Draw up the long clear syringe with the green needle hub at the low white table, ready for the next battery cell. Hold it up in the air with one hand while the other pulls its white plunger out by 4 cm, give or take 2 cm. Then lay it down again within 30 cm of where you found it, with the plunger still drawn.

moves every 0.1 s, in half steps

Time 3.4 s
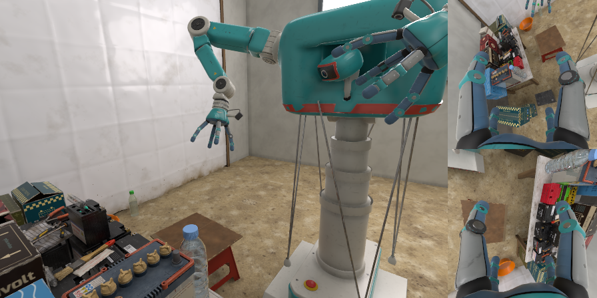C514 R482546455477591464405471486126t500427623i572500623m500572623r428500623e472441513 L554501352431561539540487591126t500573623i573500623m500427623r427500623e651508327

R500498500 L500498500
hold
R493496502500500502500
R484496504501502504500 L501496502
R474494506502504507500
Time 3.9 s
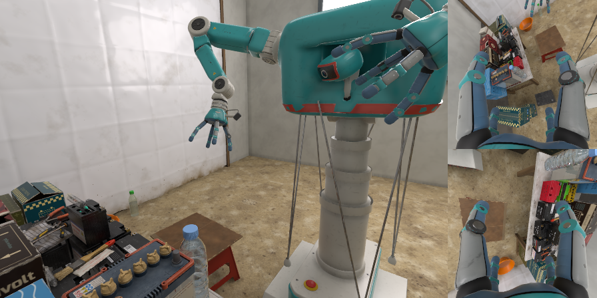C514 R480546455475590465406469487126t500427623i572500623m500572623r428500623e472441514 L554500352431561539540487591126t500573623i573500623m500427623r427500623e651508327

R464494505502504509500
R455492507503504511500
R446490509505506512500e506496510
R439488512505508514500e505498512
R435488513504508516500e506502518
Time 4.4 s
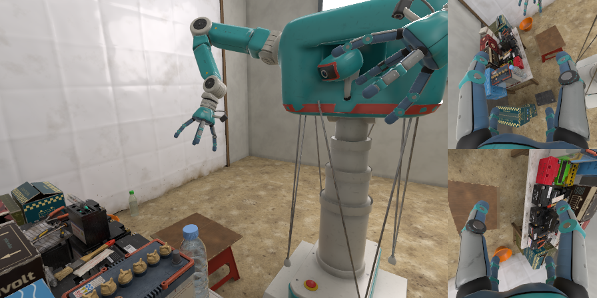C514 R465544458463588470409459491126t500427623i572500623m500572623r428500623e474441518 L554500352431561539540487591126t500573623i573500623m500427623r427500623e651508327

R430486518505510514500e509504521
R425484518505512514500e509506521
R425484519505512514500
R427484521505512512500
R429486519506512510500e504520524
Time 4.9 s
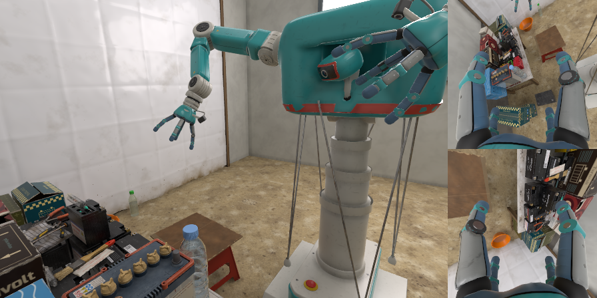C514 R444541463450584479414449498126t500427623i572500623m500572623r428500623e476443523 L554501352431561539540487591126t500573623i573500623m500427623r427500623e651508327

R434488518505512505500e503524519
R436490515503512503500e501528519
R441492512504510501500e499532514
R447498505502508499500e496536509
R452502501501508496500e493538504
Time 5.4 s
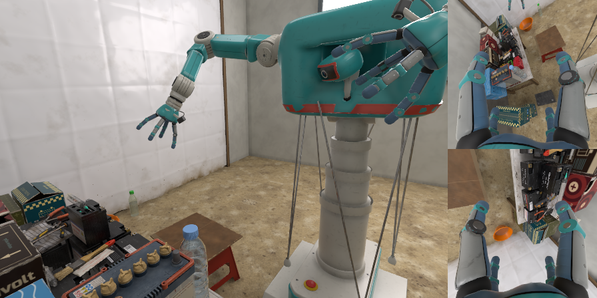C514 R427540466448584487415448504126t500427623i572500623m500572623r428500623e476451527 L554501352431561539540487591126t500573623i573500623m500427623r427500623e651508327

R458502494499506496500e490536498
R465504485500502494500e489540495
R470506478499500489500e486538488
R475506469499498489500e483534479
R478506464499496489500e482530475
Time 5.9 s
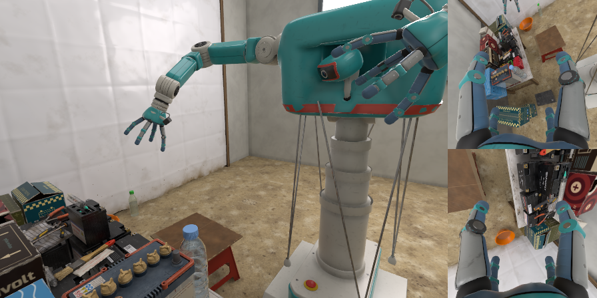C514 R418543460455588486411456505126t500427623i572500623m500572623r428500623e472461525 L554501352431561539540487591126t500573623i573500623m500427623r427500623e651508327

R482504458497492489500e482530475
R485500453495490488500e481524470
R488496450496490491500e480520464
R492498449496490491500e482522465
R492492449496488493500e483514467 Le500502500
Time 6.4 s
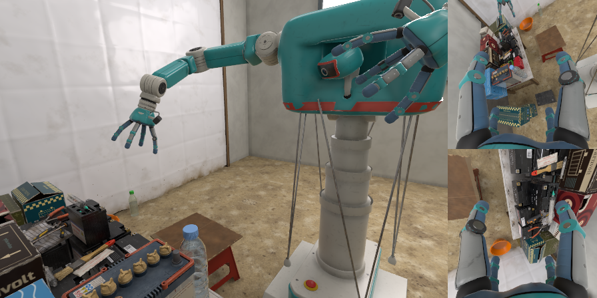C514 R415543446466592479406465498126t500427623i572500623m500572623r428500623e467467516 L554500352431561539540487591126t500573623i573500623m500427623r427500623e651507327

R496494451496488493500e483510467
R496486451498490493500e488506472
R498484458497490495500e487504468
R499486463497490497500e490502473
R500490467497492497500e491502477
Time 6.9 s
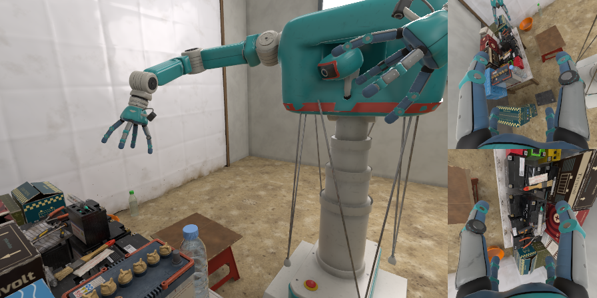C514 R414540433473593474405469490126t500427623i572500623m500572623r428500623e464469508 L554501352431561539540487591126t500573623i573500623m500427623r427500623e651507327

R500492473497494497500e494504484 L500500500
R500490482499494498500e494500484
R500490490
R501494494
R500498498
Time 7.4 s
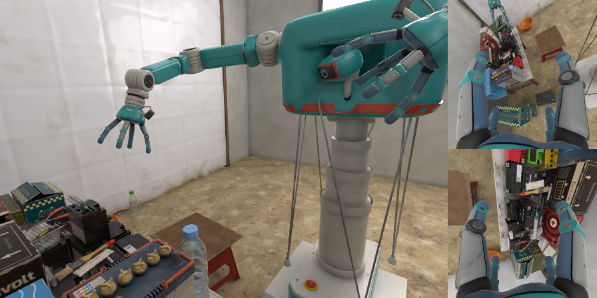C514 R414539429475593472405471487126t500427623i572500623m500572623r428500623e462469504 L554501352431561539540487591126t500573623i573500623m500427623r427500623e651508327

hold
hold
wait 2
R501496502
R501494504
hold
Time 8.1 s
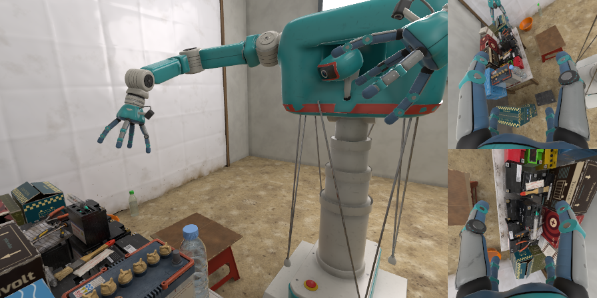C514 R414539430475593472405471487126t500427623i572500623m500572623r428500623e462469504 L554501352431561539540487591126t500573623i573500623m500427623r427500623e651508327

hold
hold
hold
R502496500
Re500502502 L502496500e497504495
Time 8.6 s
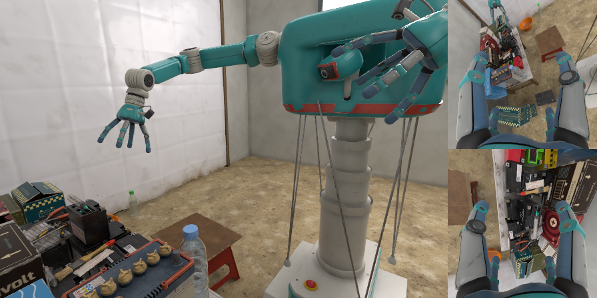C514 R414539430475593472405471487126t500427623i572500623m500572623r428500623e462469504 L554501352431561539540487591126t500573623i573500623m500427623r427500623e651508327

Le496506493
Re501506504 Le494508492
R500494500e501508504 Le492508492
Re501510504 Le490510489
Re501510504 Le488512489
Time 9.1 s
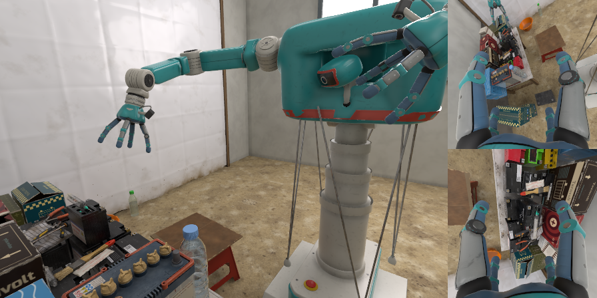C514 R414539430475593472405471487126t500427623i572500623m500572623r428500623e462471505 L554500352431561539540487591126t500573623i573500623m500427623r427500623e649510325

Re501512504 Le488512489
Re500512506 Le487512486
Re500514506 Le483516484
R500494500498498500500e500516506 Le482516483
Re500518506 Le482516483
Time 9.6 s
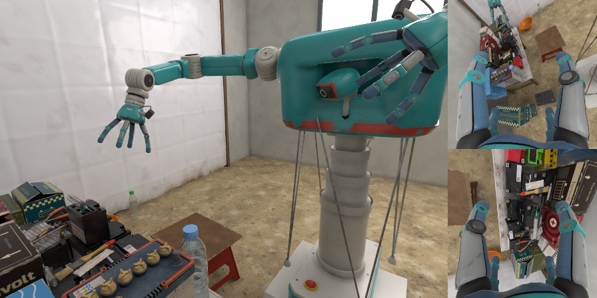C514 R414539429475593472405471486126t500427623i572500623m500572623r428500623e462475506 L554501352431561539540487591126t500573623i573500623m500427623r427500623e645514321

R501494502500500500500e501518504 Le482514483
Re501518502 Le482514483
Re501518502 Le482514483
Re501518502 Le480514483
Re501520502 Le480514483
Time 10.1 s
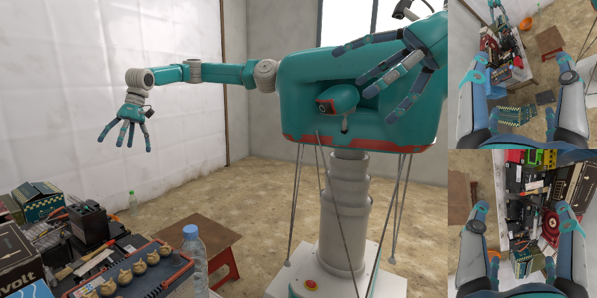C514 R414538430475593472405471486126t500427623i572500623m500572623r428500623e463480507 L554500352431561539540487591126t500573623i573500623m500427623r427500623e640518316

Re501520502 Le480514483
Re502520500 Le480512483
Re502522500 Le477512484
Re502522500 Le477512484
R501498502e504522501 L500498500e477512484
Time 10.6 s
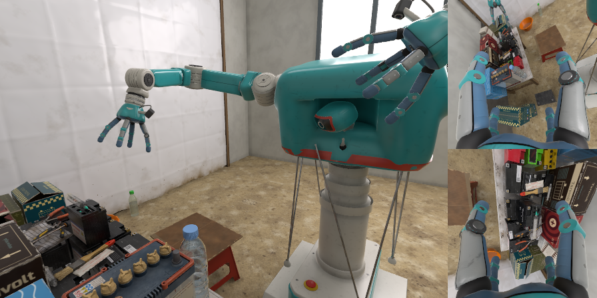C514 R414538430475593472405471486126t500427623i572500623m500572623r428500623e463485507 L554500352431561539540487591126t500573623i573500623m500427623r427500623e634522311

Re504524501 Le477512484
Re502524499 Le477512486
Re502522499 Le479510486
Re502522499 L501498502e479510486
Re503522497 Le480510489
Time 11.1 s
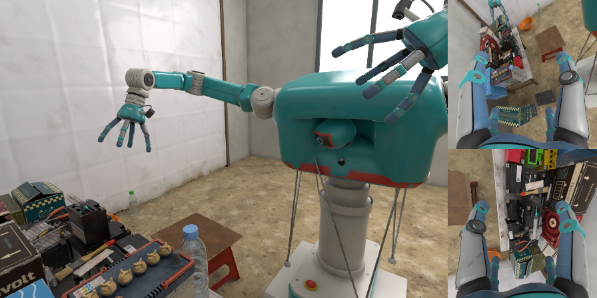C514 R414539430475593472405471486126t500427623i572500623m500572623r428500623e464492507 L554500352431561539540487591126t500573623i573500623m500427623r427500623e628525307

Re502520499 L502498500e482508491
R502498500e500518498 Le485506492
Re500516498 Le489504493
Re500512498 L500500500e491504496
R500498502e500510498 Le491504496
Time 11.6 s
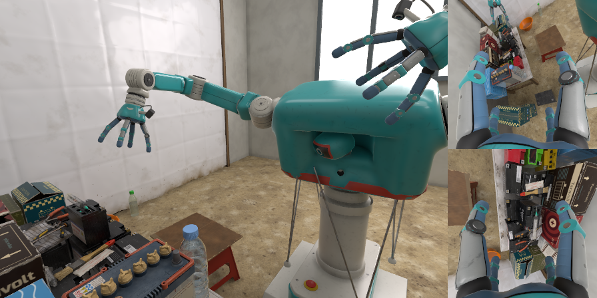C514 R414539430475593472405471486126t500427623i572500623m500572623r428500623e465496506 L554500352431561539540487591126t500573623i573500623m500427623r427500623e624526305

R500500502e500508498
Re500506498
hold
hold
hold
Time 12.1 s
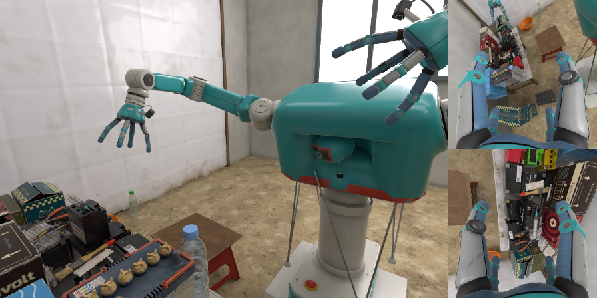C514 R414539430475593472405471486126t500427623i572500623m500572623r428500623e465498506 L554500352431561539540487591126t500573623i573500623m500427623r427500623e623526304

R496500499t500507500i493500500m500493500r507500500 Lt500492500i492500500m500508500r508500500
R490504498t500512500i488500500m500488500r512500500 Lt500488500i488500500m500512500r512500500
R484504498t500511500i489500500m500489500r511500500 Lt500489500i489500500m500511500r511500500
R478506499t500509499i490500499m500490499r510500499 Lt500491499i489500499m500511499r511500499
R474508496t500506500i490500500m500490500r510500500 Lt500494500i489500500m500511500r511500500
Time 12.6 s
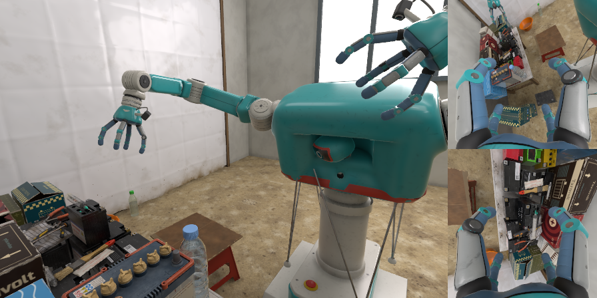C514 R410540429475593472405471486105t500440623i559500624m500559624r441500624e463500504 L554500352431561539540487591106t500560623i559500623m500441623r441500623e623527304

R470510495t500505500i489500500m500489500r511500500 Lt500495500i489500500m500511500r511500500
R464510495t500505500i488500500m500488500r512500500 Lt500495500i488500500m500512500r512500500
R462512495t500506500i489500500m500489500r511500500 Lt500494500i488500500m500512500r512500500
R460514494t500508500i489500500m500489500r511500500 Lt500492500i488500500m500512500r512500500
R460514494t500508500i488500500m500488500r512500500 Lt500491500i489500500m500511500r511500500
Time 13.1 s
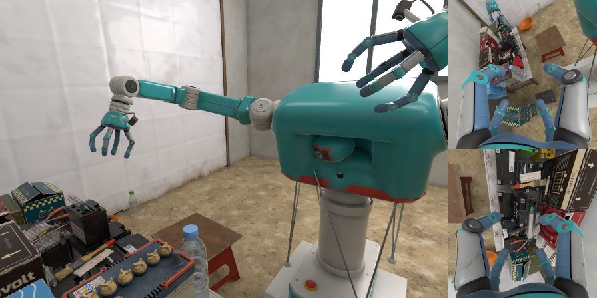C514 R400544427476593472405471486080t500449623i543500623m500543623r457500623e458507498 L554500352431561539540487591079t500550623i542500623m500458623r458500623e623527304

R461512492t500509500i495500500m500495500r505500500 Lt500491500i495500500m500505500r505500500
R461514492t500508500i495500500m500495500r505500500 Lt500492500i496500500m500504500r504500500
R463516493t500511500i497500500m500497500r503500500 Lt500496500
R463518493t500506499i487500497m500487497r513500497 Lt500493499i486500497m500514497r514500497
R465520491t500503500i498500500m500498500r502500500 Lt500497500i499500500m500501500r501500500
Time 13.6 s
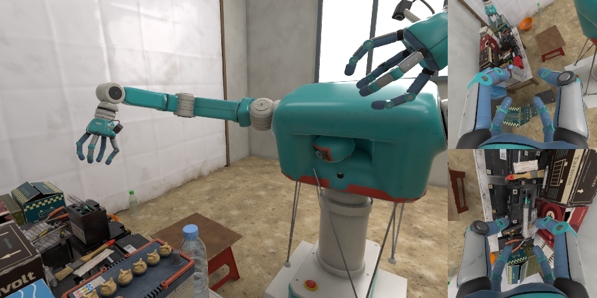C514 R389549425475593472405471486057t500463623i534500623m500534623r466500623e453514489 L554500352431561539540487591060t500540623i534500623m500466623r466500623e623527304

R469524490t500507499i492500498m500492498r508500498 Lt500495500i501500500m500499500r499500500
R480526491498500500500t500502500i505500501m500505501r495500501
R488528491
R491526494i505500501m500505501r495500501
R495522495
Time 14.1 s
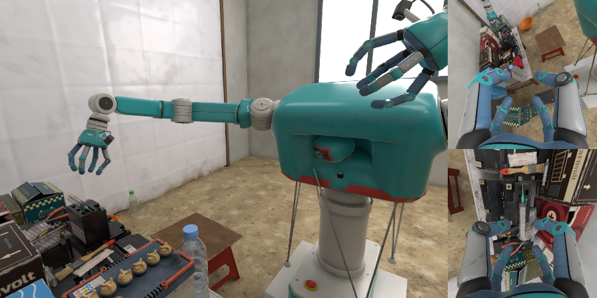C514 R383557422476593471405471486054t500466623i534500623m500534623r466500623e452519483 L554501352431561539540487591055t500535623i534500623m500466623r466500623e623527304

R497514495
R497508497
R498504500
hold
hold
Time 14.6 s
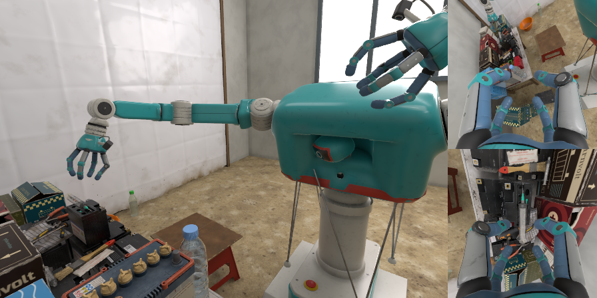C514 R382560422476593471405471487055t500466623i534500623m500534623r466500623e451520482 L554500352431561539540487591056t500535623i534500623m500466623r466500623e623527304

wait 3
L501496502
hold
L501496502
hold
hold
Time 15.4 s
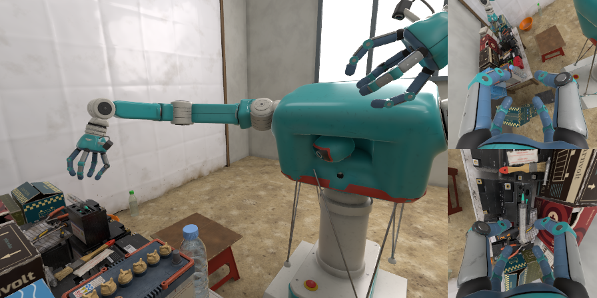C514 R383560422476593471405471487055t500466623i534500623m500534623r466500623e451520482 L554500352431561539540487591056t500535623i534500623m500466623r466500623e623526304

R497512495t500504500i496500500m500496500r504500500
R493528488501502502500i494500499m500494499r506500499
R488546483t500513497i480500494m500480494r520500494
R486556480t500503500i495500499m500495499r505500499
R486554482t500499501i503500501m500503501r497500501
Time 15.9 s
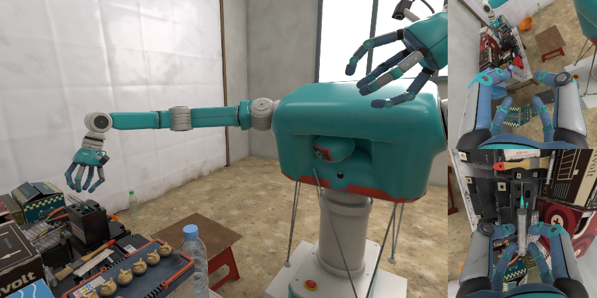C514 R380571417475593472405470487035t500474622i523500621m500523621r477500621e451525477 L554500352431561539540487591056t500535623i534500623m500466623r466500623e623526304

R489544485t500495502
R492530490
R493520494
R497508497
hold
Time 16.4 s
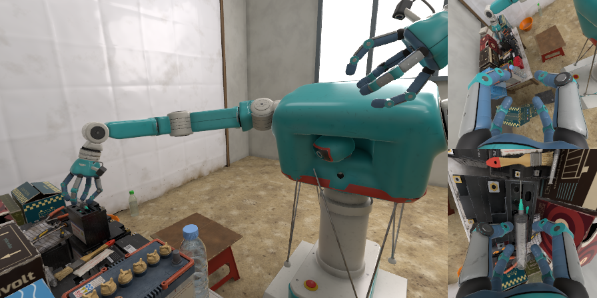C514 R378577415475593472405470487045t500471623i530500623m500530623r470500623e450529472 L554500352431561539540487591056t500535623i534500623m500466623r466500623e623526304

R500504500501500502500t500498500
hold
hold
R500502502t500502501i497500500m500497500r503500500
Ri496500500m500496500r504500500
Rt500503501i496500500m500496500r504500500
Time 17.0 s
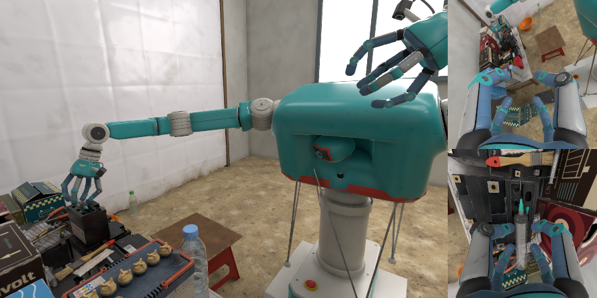C514 R378578415474593472406470487039t500474622i527500623m500527623r473500623e450529472 L554500352431561539540487591056t500535623i534500623m500466623r466500623e623527304

Rt500503500i496500500m500496500r504500500
Rt500504500i496500500m500496500r504500500
Ri496500500m500496500r504500500
Rt500503501i496500500m500496500r504500500
Rt500503501i496500500m500496500r504500500
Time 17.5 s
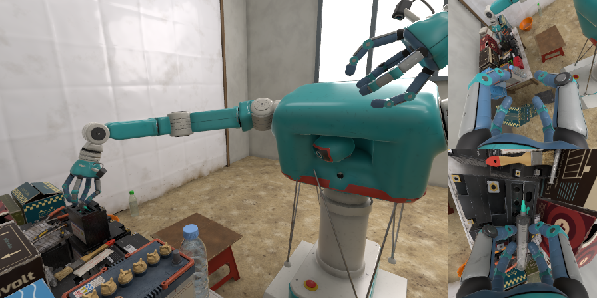C514 R378578415474592472406469487029t500479623i523500623m500522623r477500623e450529472 L554500352431561539540487591056t500535623i534500623m500466623r466500623e623526304

Rt500498501i501500500m500496500r504500500
Rm500501500r502500500
Rt500506497i490500496m500491496r508500496
Rt500513494i480500491m500482491r517500491
R502496500t500518491i475500487m500476487r523500487
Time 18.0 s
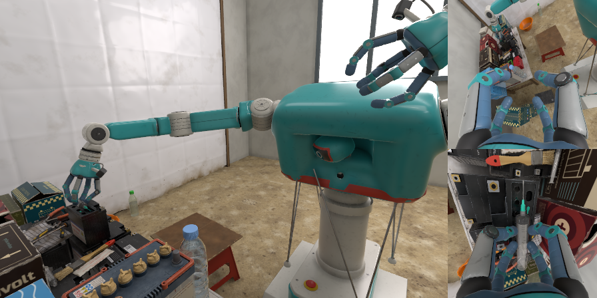C514 R378578415474592472406469487025t500482622i521500622m500520622r480500622e450529472 L554500352431561539540487591056t500535623i534500623m500466623r466500623e623526304

R502484500t500516492i478500488 L498498501500500498500
R501470502 L496498501501498496500
R501452502t500514493 L494498499501498496500
R503438503 L490498498503500495500
R512420501500498500500 L486500499504500493500
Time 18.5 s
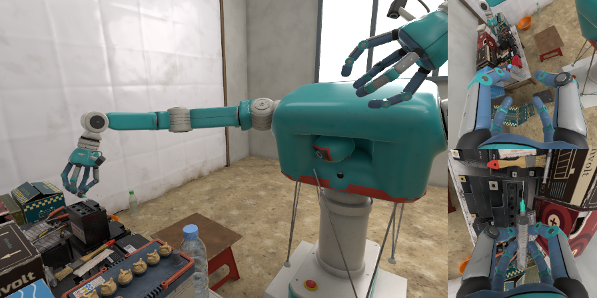C514 R378567416474593473406469487024t500482622i521500622m500520622r480500622e450526473 L552501352433563540539483591056t500535623i534500623m500466623r466500623e622526305

R520412501500494502500 L484502498504500491500
R539430493498482508500 L484500496506498491500
R555460485497472514500 L480502497506498491500
R562478482498468516500 L478502497507498489500
R566484482498468516500 L478500497507498487500
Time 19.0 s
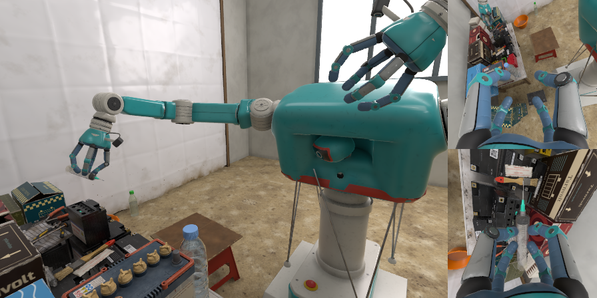C514 R391554412471589465415459468024t500482622i521500622m500520622r480500622e452519484 L547502351439566543536474590056t500535623i534500623m500466623r466500623e617524306

R566488482497468514500 L478500497507500489500
R566490482497466514500 L478502497507500489500
R564490481499466514500 L479502495507498489500
R564488481499468514500e514472528 L479502495507498489500
R564488481498468516500e512476526 L478500497507498489500
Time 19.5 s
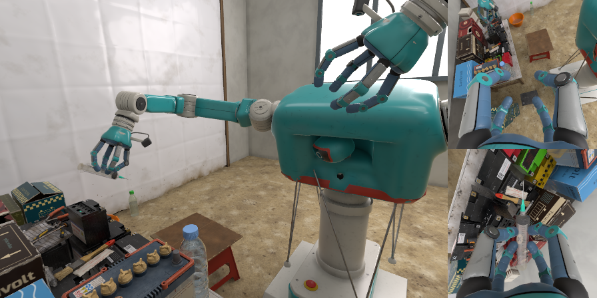C514 R409552406471584455435448445024t500482622i521500622m500520622r480500622e455514495 L540503349446569548531464588056t500535623i534500623m500466623r466500623e612522307

R564488481496468516500e511480521 L478502497507498487500
R562488482497468514500 L480500497507498487500
R564490481499466514500 L479502495507498489500
R564488481498466516500 L478502497507498489500
R564488481498468516500 L478502497507498489500
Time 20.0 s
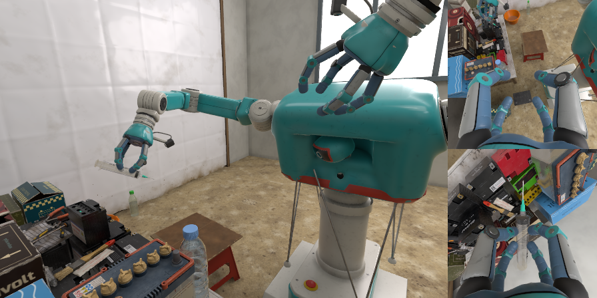C514 R427549400475579444464439430024t500482622i521500622m500520622r480500622e458509500 L534504348454572552525454585056t500535623i534500623m500466623r466500623e606520309

R563488479499468514500 L479502495507500489500
R563488481499468514500 L479502495507500489500
R564488481497468514500 L478502497507498487500
R564488481496468516500 L478500497507498487500
R563488481498468516500 L477500494507498489500
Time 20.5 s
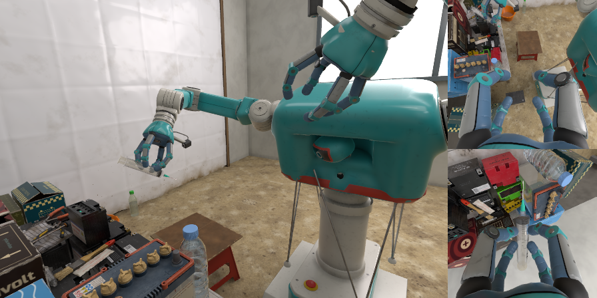C514 R445546394482575436496434425024t500482622i521500622m500520622r480500622e459507501 L528506346462573557519446582056t500535623i534500623m500466623r466500623e600518312

R564488481499468514500 L479502495507498489500
R564488481499466514500 L478502497507498489500
R565488479496466516500 L478502497507498489500
R565488479496468516500 L478502497507498489500
R564488481499468514500 L478502499507498489500e483484512
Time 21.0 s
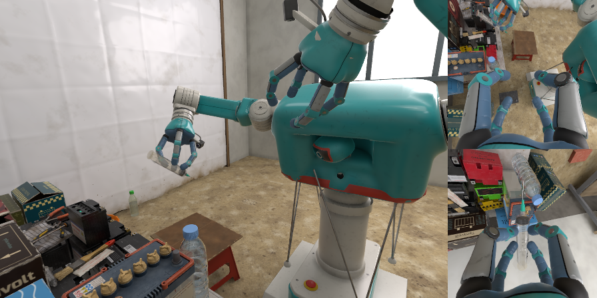C514 R463544388493571430529435430024t500482622i521500622m500520622r480500622e457511498 L522507345468572562511438578056t500535623i534500623m500466623r466500623e594515315

R563488481499468514500 L475508502507500487500e486482513
R563490481498468516500 L474514506507500489500
R564490481498466516500 L477518511506498491500
R565488479499466514500 L479520517504498493500
R565488479499468514500e487514453 L484520521
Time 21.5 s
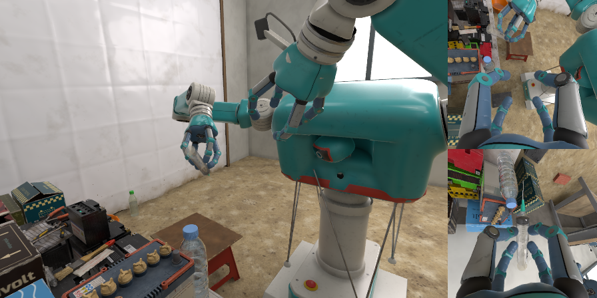C514 R481541382505570429558440445024t500482622i521500622m500520622r480500622e453517488 L515512348475571565505433574056t500535623i534500623m500466623r466500623e589513319

R564488481496468516500e489514454 L490522524
R564486481496468516500i478501488m499477487r522501488e491516446 L495520521
R563488481499468514500 L493518519
R563488481499468514500 L496512517
R558490482499470514500 L498512516
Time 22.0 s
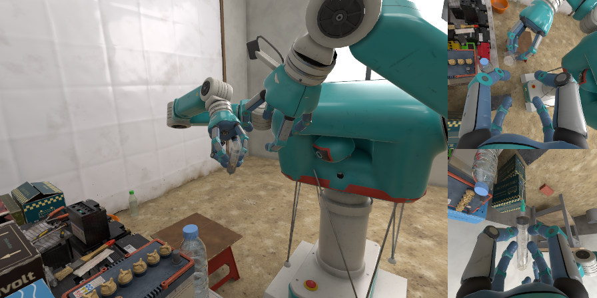C514 R499539377517570431580449468024t500482622i521500622m500520622r480500622e450521472 L513518353474571565505434575056t500535623i534500623m500466623r466500623e588518320

R547490485497478512500 L497510512
R533492490498484508500 L498506510
R517494496i478501488m499477487r522501487
R506496500500498502500i478501488m499477487r522501487
Ri478501488m499477487r522501487
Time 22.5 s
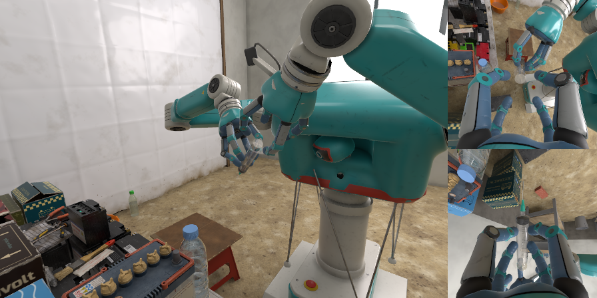C514 R505538375520571432585453476024t500482622i521500622m500520622r480500622e450522464 L513519354474571565505433574056t500535623i534500623m500466623r466500623e588519320

Ri478501489m499477487r522501488
Ri478501489m499477487r522501488 L500498502t500496500i496500500m500504500r504500500
Ri478501488m499477487r522501488 L494504509t500495500i495500500
Rt500513494i478501488m499477487r522501488 L488510516t500495500m500505500r505500500
Ri478501488m498477487r522501488 L487516519t500495500i496500500m500504500r504500500
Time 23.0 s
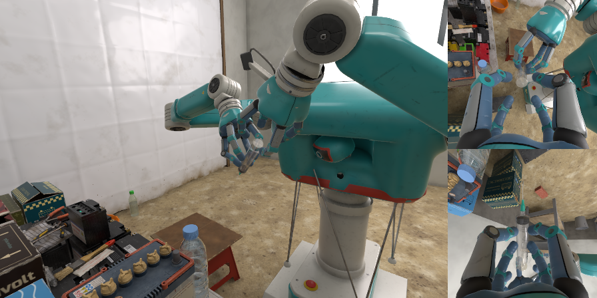C514 R505538375520571432585453476024t500482622i520500622m500520622r480500622e450522464 L511521356474571565505433575046t500530623i530500623m500470623r470500623e587520321

Ri478501488m498477487r522501488 L491518520t500499500i499500500m500501500r501500500
Ri478501488m498477487r522501488 L495516519t500495498i492500498m500508498r508500498
Ri478501488m498477487r522501488 L497510514t500499500i498500500m500502500r502500500
Ri478501488m498477487r522501488 L498504508t500495499i493500498m500507498r507500498
Ri478501488m498477487r522501488 Lt500489497i486500495m500514495r514500495
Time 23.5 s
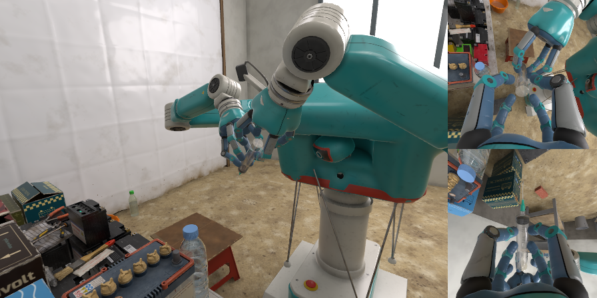C514 R505538375520571432585453476024t500482622i520500622m500520622r480500622e450522464 L509525360474571565505433574035t500525622i524500622m500476622r476500622e586522322

Ri478501488m498477487r522501488 Lt500498500i497500500m500503500r503500500
Ri478501488m498477487r522501488 Lt500504501i505500502m500495502r495500502
Ri478501488m498477487r522501488 Lt500501502i503500503m500497503r497500503
Ri478502488m498477487r522501488 Li499500502m500501502r501500502
Ri478502488m498477487r522501488 Li497500501m500503501r503500501
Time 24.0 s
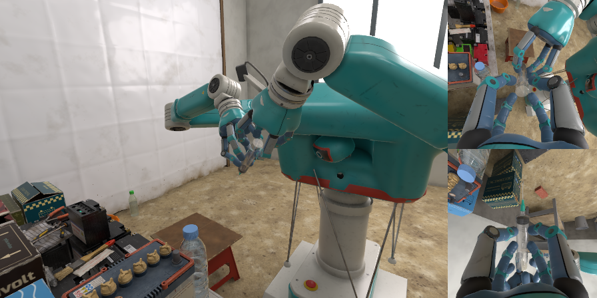C514 R505538375520571432585453476024t500482622i520500622m500520622r480500622e450522464 L509525360474571565505433574029t500521623i521500623m500479623r479500623e586522322

Ri477502488m498477487r522501488 Lt500496500i496500500m500504500r504500500
Ri477502488m498477487r522502488 Lt500496500i495500500m500505500r505500500
Ri477502488m498477487r522502488 Lt500496500i495500500m500505500r505500500
Ri478502488m498477487r522502488 Lt500496500i495500500m500505500r505500500
Ri477502488m498477487r522502488 Lt500496501i495500500m500505500r505500500
Ri477502488m498477487r522502488 Lt500496501i495500500m500505500r505500500
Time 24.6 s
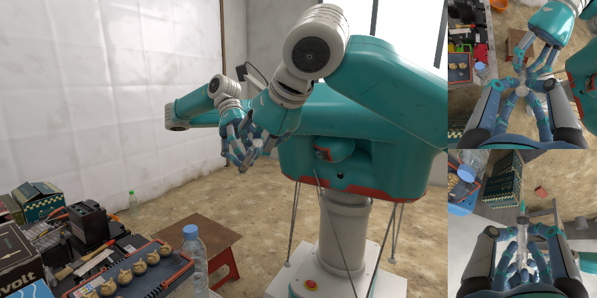C514 R505538375520571432585453476024t500482622i520500623m500520622r480500622e450522464 L509525360474571565505433574017t500515623i515500623m500485624r485500623e586522322

Ri477502488m498477487r522502488 Lt500495500m500501500r501500500
Ri477502488m498477487r522502488 Lt500497498i495500497m500505497r505500497
Ri477502488m498477487r522502488 Lt500493495i489500493m500512493r511500493
Ri478502488m498477487r522502488 Lt500490493i484500490m500518490r517500490
Ri478502488m498477487r522502488 Lt500490494m500516491
Ri478502488m498477487r522502488 Lr515500492
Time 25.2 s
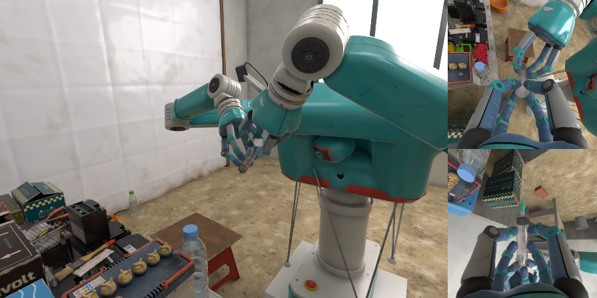C514 R505538375520570432585453476024t500482622i520500623m500520622r480500622e450522464 L509525360474571565505433575010t500512622i512500622m500488622r488500622e586522322

Ri478502488m498477487r522502488 L503488495m500514492r514500493
Ri478502488m498477487r522502488 L505482487
Ri478502487m497477487r522502488 L508478483
Ri478502488m497477487r522502488 L508478483
Ri478502488m497477487r522502488 L508478483
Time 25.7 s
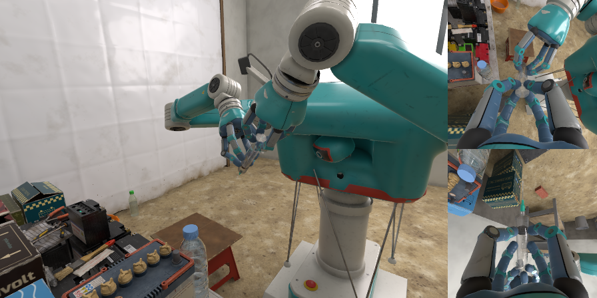C514 R505538375519571432585453476024t500482622i520500623m500520622r480500622e450522464 L510522357474571565504433575010t500512622i512500622m500488622r488500622e586520321

Ri478502488m497477487r522502488 L508478485
Ri478502488m497477487r522502488 L508478485
Ri477502487m497477487r522502488 L506480485
Ri477502487m497477487r522502488 L504486491
Ri477502487m497477487r522502488
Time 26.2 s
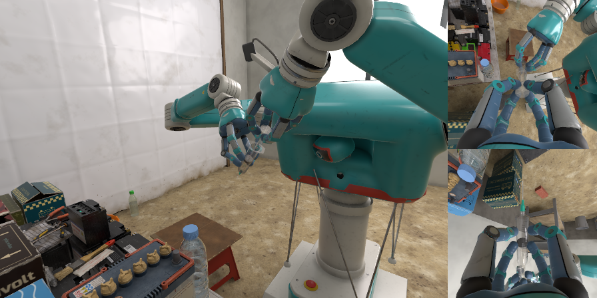C514 R504538375519571432585453476024t500482622i520500623m500520622r480500622e450522464 L512518353474571565505433574010t500512622i512500622m500488622r488500622e587517320

Ri477502487m497477487r522502488
Ri477502487m497477487r522502488
Ri477502487m497477487r522502488 Lt500493497i489500495m500511495r510500495
Ri477502487m497477487r522502488 Lt500498499i496500498m500504498r504500498
Ri477502487m497477487r522502488 Lt500501500i501500500m500499500r499500500
Ri477502487m497477487r522502488 Lt500502500i502500500m500498500r498500500
Ri477502487m497477487r522502488 Lt500503500i503500500m500497500r497500500
Ri477502487m497477487r522502488 Lt500504500i504500500m500496500r496500500
Rt499513494i477502487m497476487r522502488 Lt500512500i513500500m500487500r486500500
Rt499513494i478502487m497476487r522502488 Lt500513500i514500500m500486500r486500500
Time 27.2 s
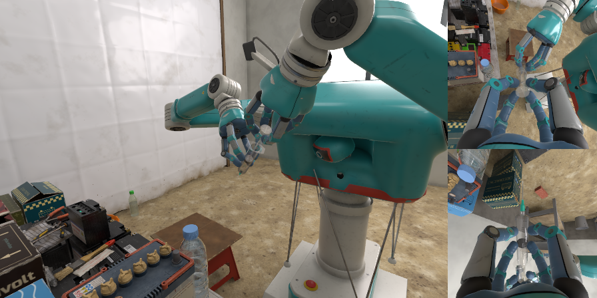C514 R505538375520571432585453476024t500482622i520500623m500520622r480500622e450522464 L512518353474571565505433574023t500519623i518500623m500482623r482500623e587517320

Rt499513494i478502488m497476487r522502488
Ri478502488m497476487r522502488 Lt500505500
Ri478502488m497476487r522502488 Li503500501
Ri478502488m497476487r522502488
Ri478502487m497476486r522502487 L502496500
Ri478502487m497476486r522502487 L504486491
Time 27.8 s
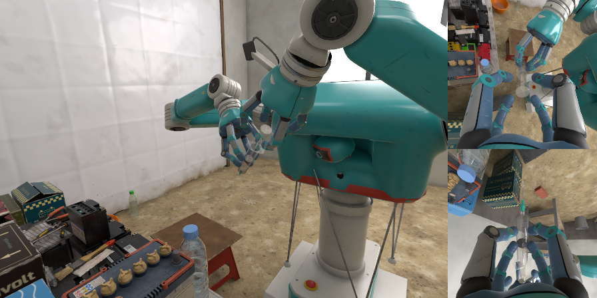C514 R504538375520571432585453476024t500482622i520500623m500520622r480500622e450522464 L512518353474571565505433574045t500529623i530500623m500471623r471500623e587517320

Rt499513494i478502488m497476487r523502488 L511474480
Rt499513494i478502488m497476487r523502488 L522462470
R500498502t499513494i478502488m496476487r523502488 L535456466
R488500505501506496500i478502487m496477486r523502487 L555460477
R475502508501514494500i478502487m496477486r523502487 L574472494
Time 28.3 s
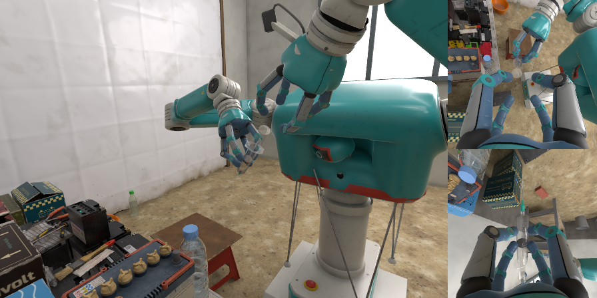C514 R503538375519571432584452475024t500482622i520500623m500520622r480500622e450522465 L520509346474571565505433574045t500529623i530500623m500471623r471500623e592513317

R459504515500522490500i478502487m496477486r523502487 L580482503e561504462
R450506518501526486500i478502487m496477487r523502487 L575486506e566500465
R443506521501530486500i478502487m496477487r523502487 L560488507
R439508520501532486500i478502487m496477487r523502487 L542492504
R439508520501532486500i478502487m496477487r523502487 L522494503
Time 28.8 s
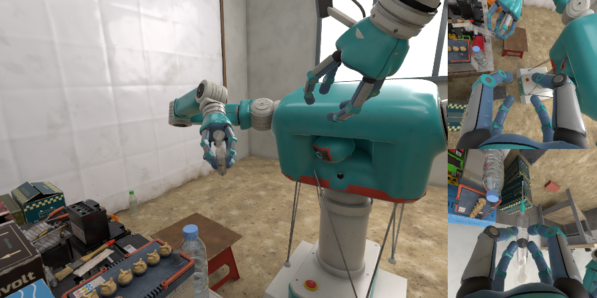C514 R489541379510570429569444454024t500482622i520500623m500520622r480500622e451520480 L537505346474571565505434575045t500529623i530500623m500471623r471500623e606514309

R441508520501532486500i478502487m496477487r523502487
R441508520502534484500i478502487m496477487r523502487
R439506520502534484500i478502487m496477487r523502487
R439506520501532486500i478502487m496477487r523502487
R441508520501532486500i478502487m496477487r523502487
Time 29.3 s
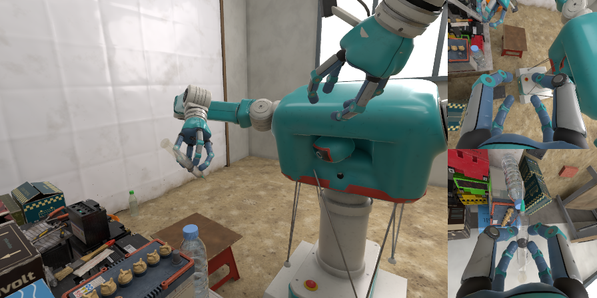C514 R472544385498571429542436435024t500482622i520500623m500520622r480500622e454516492 L538505346474571565505433574045t500529623i530500623m500471623r471500623e607514309

R441508520501532486500i478502487m496477487r523502487
R439508520501532486500t499513494i478502488m496477487r523502487
R439506520502532484500t499513494i478502488m496477487r523502487
R439506520504532484500t499513494i478502488m496477487r523502487
R441506520503532486500i478502487m496477487r523502487
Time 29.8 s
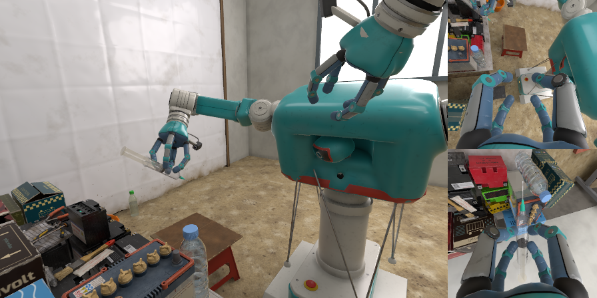C514 R455547390487573433511434426024t500482622i520500623m500520622r480500622e457511498 L538505346474571565505433574045t500529623i530500623m500471623r471500623e607514309

R441508520501532486500t499513494i478502488m496477487r523502487
R441508520501532486500t499513494i478502488m496477487r523502487e505488505
R440508518502532484500t499513494i478502488m496477487r523502487
R440506518501532486500t499513494i478502488m496477487r523502487
R441508520501532486500t499513494i478502488m496477487r523502487
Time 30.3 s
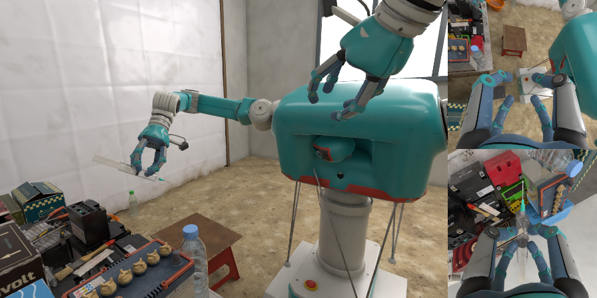C514 R438550395478577440478436426024t500482622i520500623m500520622r480500622e458510499 L538505346474571565505433574045t500529623i530500623m500471623r471500623e607514309

R441506520501532486500t499513494i478502488m496477487r523502487
R441508520502532484500t499513494i478502488m496477487r523502487
R440508518502532484500t499513494i478502488m496477487r523502487
R440506518501532486500t499513493i478502487m496477487r523502487
R441506520501532486500t499513493i478502487m496477487r523502487
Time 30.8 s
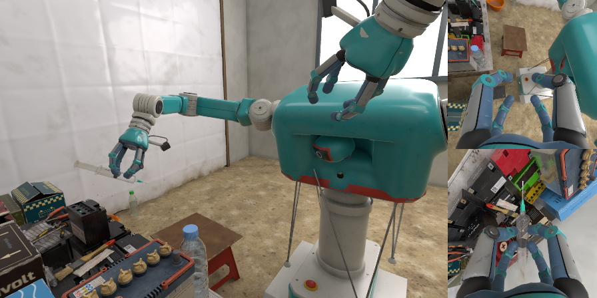C514 R421553401473582449448443437024t500482622i520500623m500520622r480500622e456513497 L538505346474571565505433574045t500529623i530500623m500471623r471500623e607514309

R441506520501532486500t499513494i478502488m496477487r523502487
R440506518503532486500t499513494i478502488m496477487r523502487
R440508518503532486500t499513494i478502488m496477487r523502487
R439508520501532486500t499513494i478502488m496477487r522502487
R439506520501534486500t499513494i478502488m496477487r522502487
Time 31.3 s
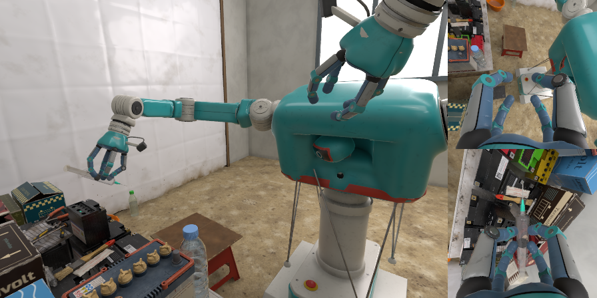C514 R403556406471587460423454456024t500482622i520500623m500520622r480500622e454518491 L538505346474571565505433574045t500529623i530500623m500471623r471500623e607514309

R439506520502534484500t499513494i478502488m496477487r523502487
R440508518502532484500t499513494i478502488m496477487r523502487
R440512518501532486500t499513494i478502488m496477487r523502487
R442518518503530488500t499513494i478502488m496477487r522502488
R455544514502522490500t499513494i478502488m495477487r522502488
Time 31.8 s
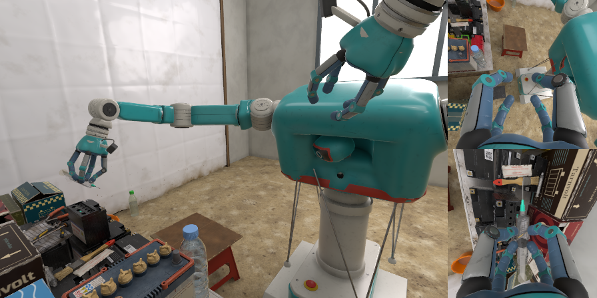C514 R386560412473592470408467481024t500482622i520500623m500520622r480500623e451523479 L538505346474571565505433574045t500529623i530500623m500471623r471500623e607514309

R472570505501514494500t499513494i478502488m495477487r523502487
R485570502500508498500t499513494i478502488m495477487r523502487
R494554500t499513494i478502488m495477487r523502487
R498536500t499513494i478502488m495477487r522502488e500512498
R500524500t499513494i478502488m495477487r522502488
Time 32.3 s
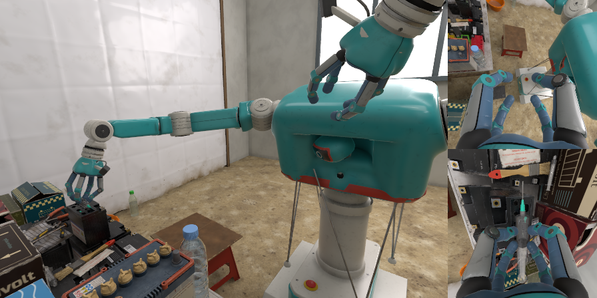C514 R382576412474593473405470488024t500482622i520500623m500520622r480500623e451530474 L538505346474571565505433574045t500529623i530500623m500471623r471500623e607514309

R500510500t499513494i478502488m495477487r523502487
Rt499513494i478502488m495477487r523502487
Rt499513494i479502488m495477487r523502487
Rt499513494i479502488m495477487r522502487
Rt499510495i483502491m498482491r517502491
Rt500503499i494501498m499494498r506501498
Rt500499500i501500500m500501500r499500500
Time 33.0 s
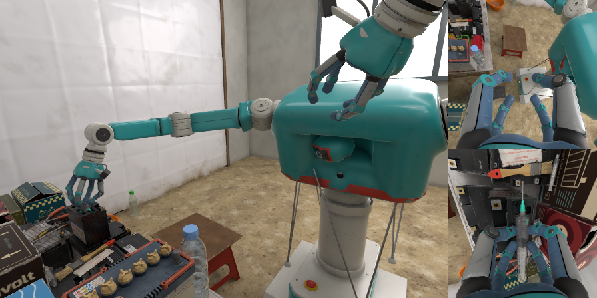C514 R382578412474593473406470488025t500481623i521500623m500520623r480500623e451530474 L538505346474571565505433574045t500529623i530500623m500471623r471500623e607514309

Rt500498500i502500500m500502500r498500500
Rt500497500i503500500m500503500r496500500
Rt500496500i504500500m500504500r496500500
Rt500485500i513500500m500514500r487500500
Rt500480500i515500500m500515500r486500500
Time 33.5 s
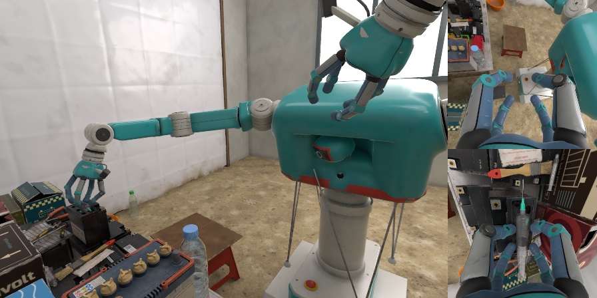C514 R382578412474592472406470488041t500474622i529500623m500529623r472500623e451530474 L538505346474571565505433574045t500529623i530500623m500471623r471500623e607514309

R502498500t500479500i511500500m500511500r489500500
Rt500482500i505500500m500505500
Rt500495501
R501498502t500504501r497500501
Rt500507501r496500501
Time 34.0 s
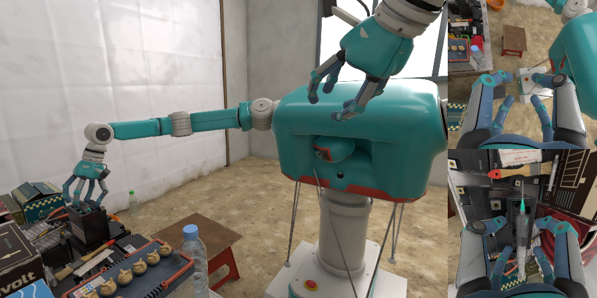C514 R382578412474593473406470487063t500459623i537500623m500537623r466500622e451530474 L538505346474571565505433574045t500529623i530500623m500471623r471500623e607514309

R500496502
R500494502t500503500r495500501
R503488503
R507478506r496500501
R508468510r500500501
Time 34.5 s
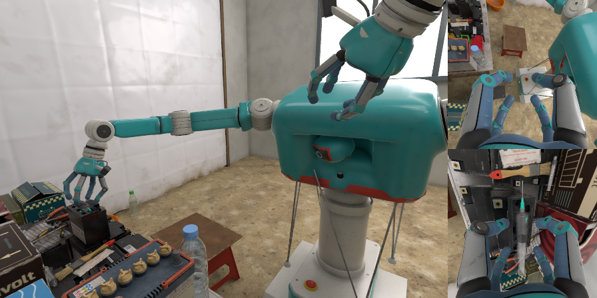C514 R383575413474593473406470488059t500463623i537500623m500537623r461500624e451529475 L538505346474571565505433574045t500529623i530500623m500471623r471500623e607514309

R511458513r502500500
R517444516
R519432521
R519428521
R518432519
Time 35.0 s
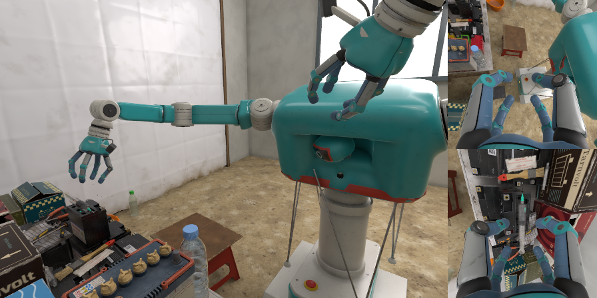C514 R387559418474592473406469488059t500463623i537500623m500537623r463500624e451522483 L538505346474571565505433574045t500529623i530500623m500471623r471500623e607514309

R517444516
R511460513
R504478507
hold
hold
R502498500
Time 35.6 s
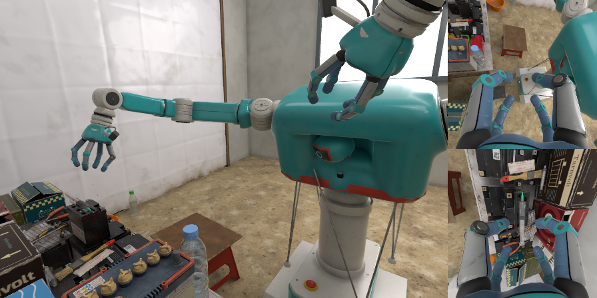C514 R389552420474593473406470488059t500463623i537500623m500537623r463500624e452518485 L538505346474571565505433574045t500529623i530500623m500471623r471500623e607514309

hold
hold
hold
hold
hold
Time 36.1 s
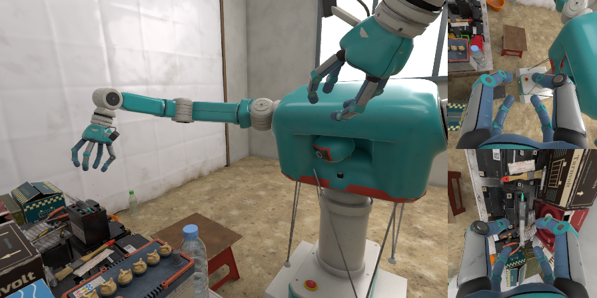C514 R389552420474593473406470488059t500463623i537500623m500537623r463500624e452518485 L538505346474571565505433574045t500529623i530500623m500471623r471500623e607514309

hold
hold
hold
hold
hold
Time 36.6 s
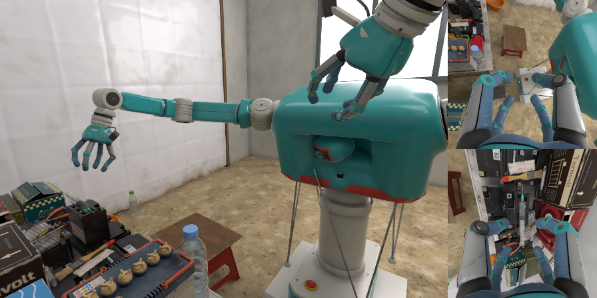C514 R389552420474593473406470488059t500463623i537500623m500537623r463500624e452518485 L538505346474571565505433574045t500529623i530500623m500471623r471500623e607514309

done
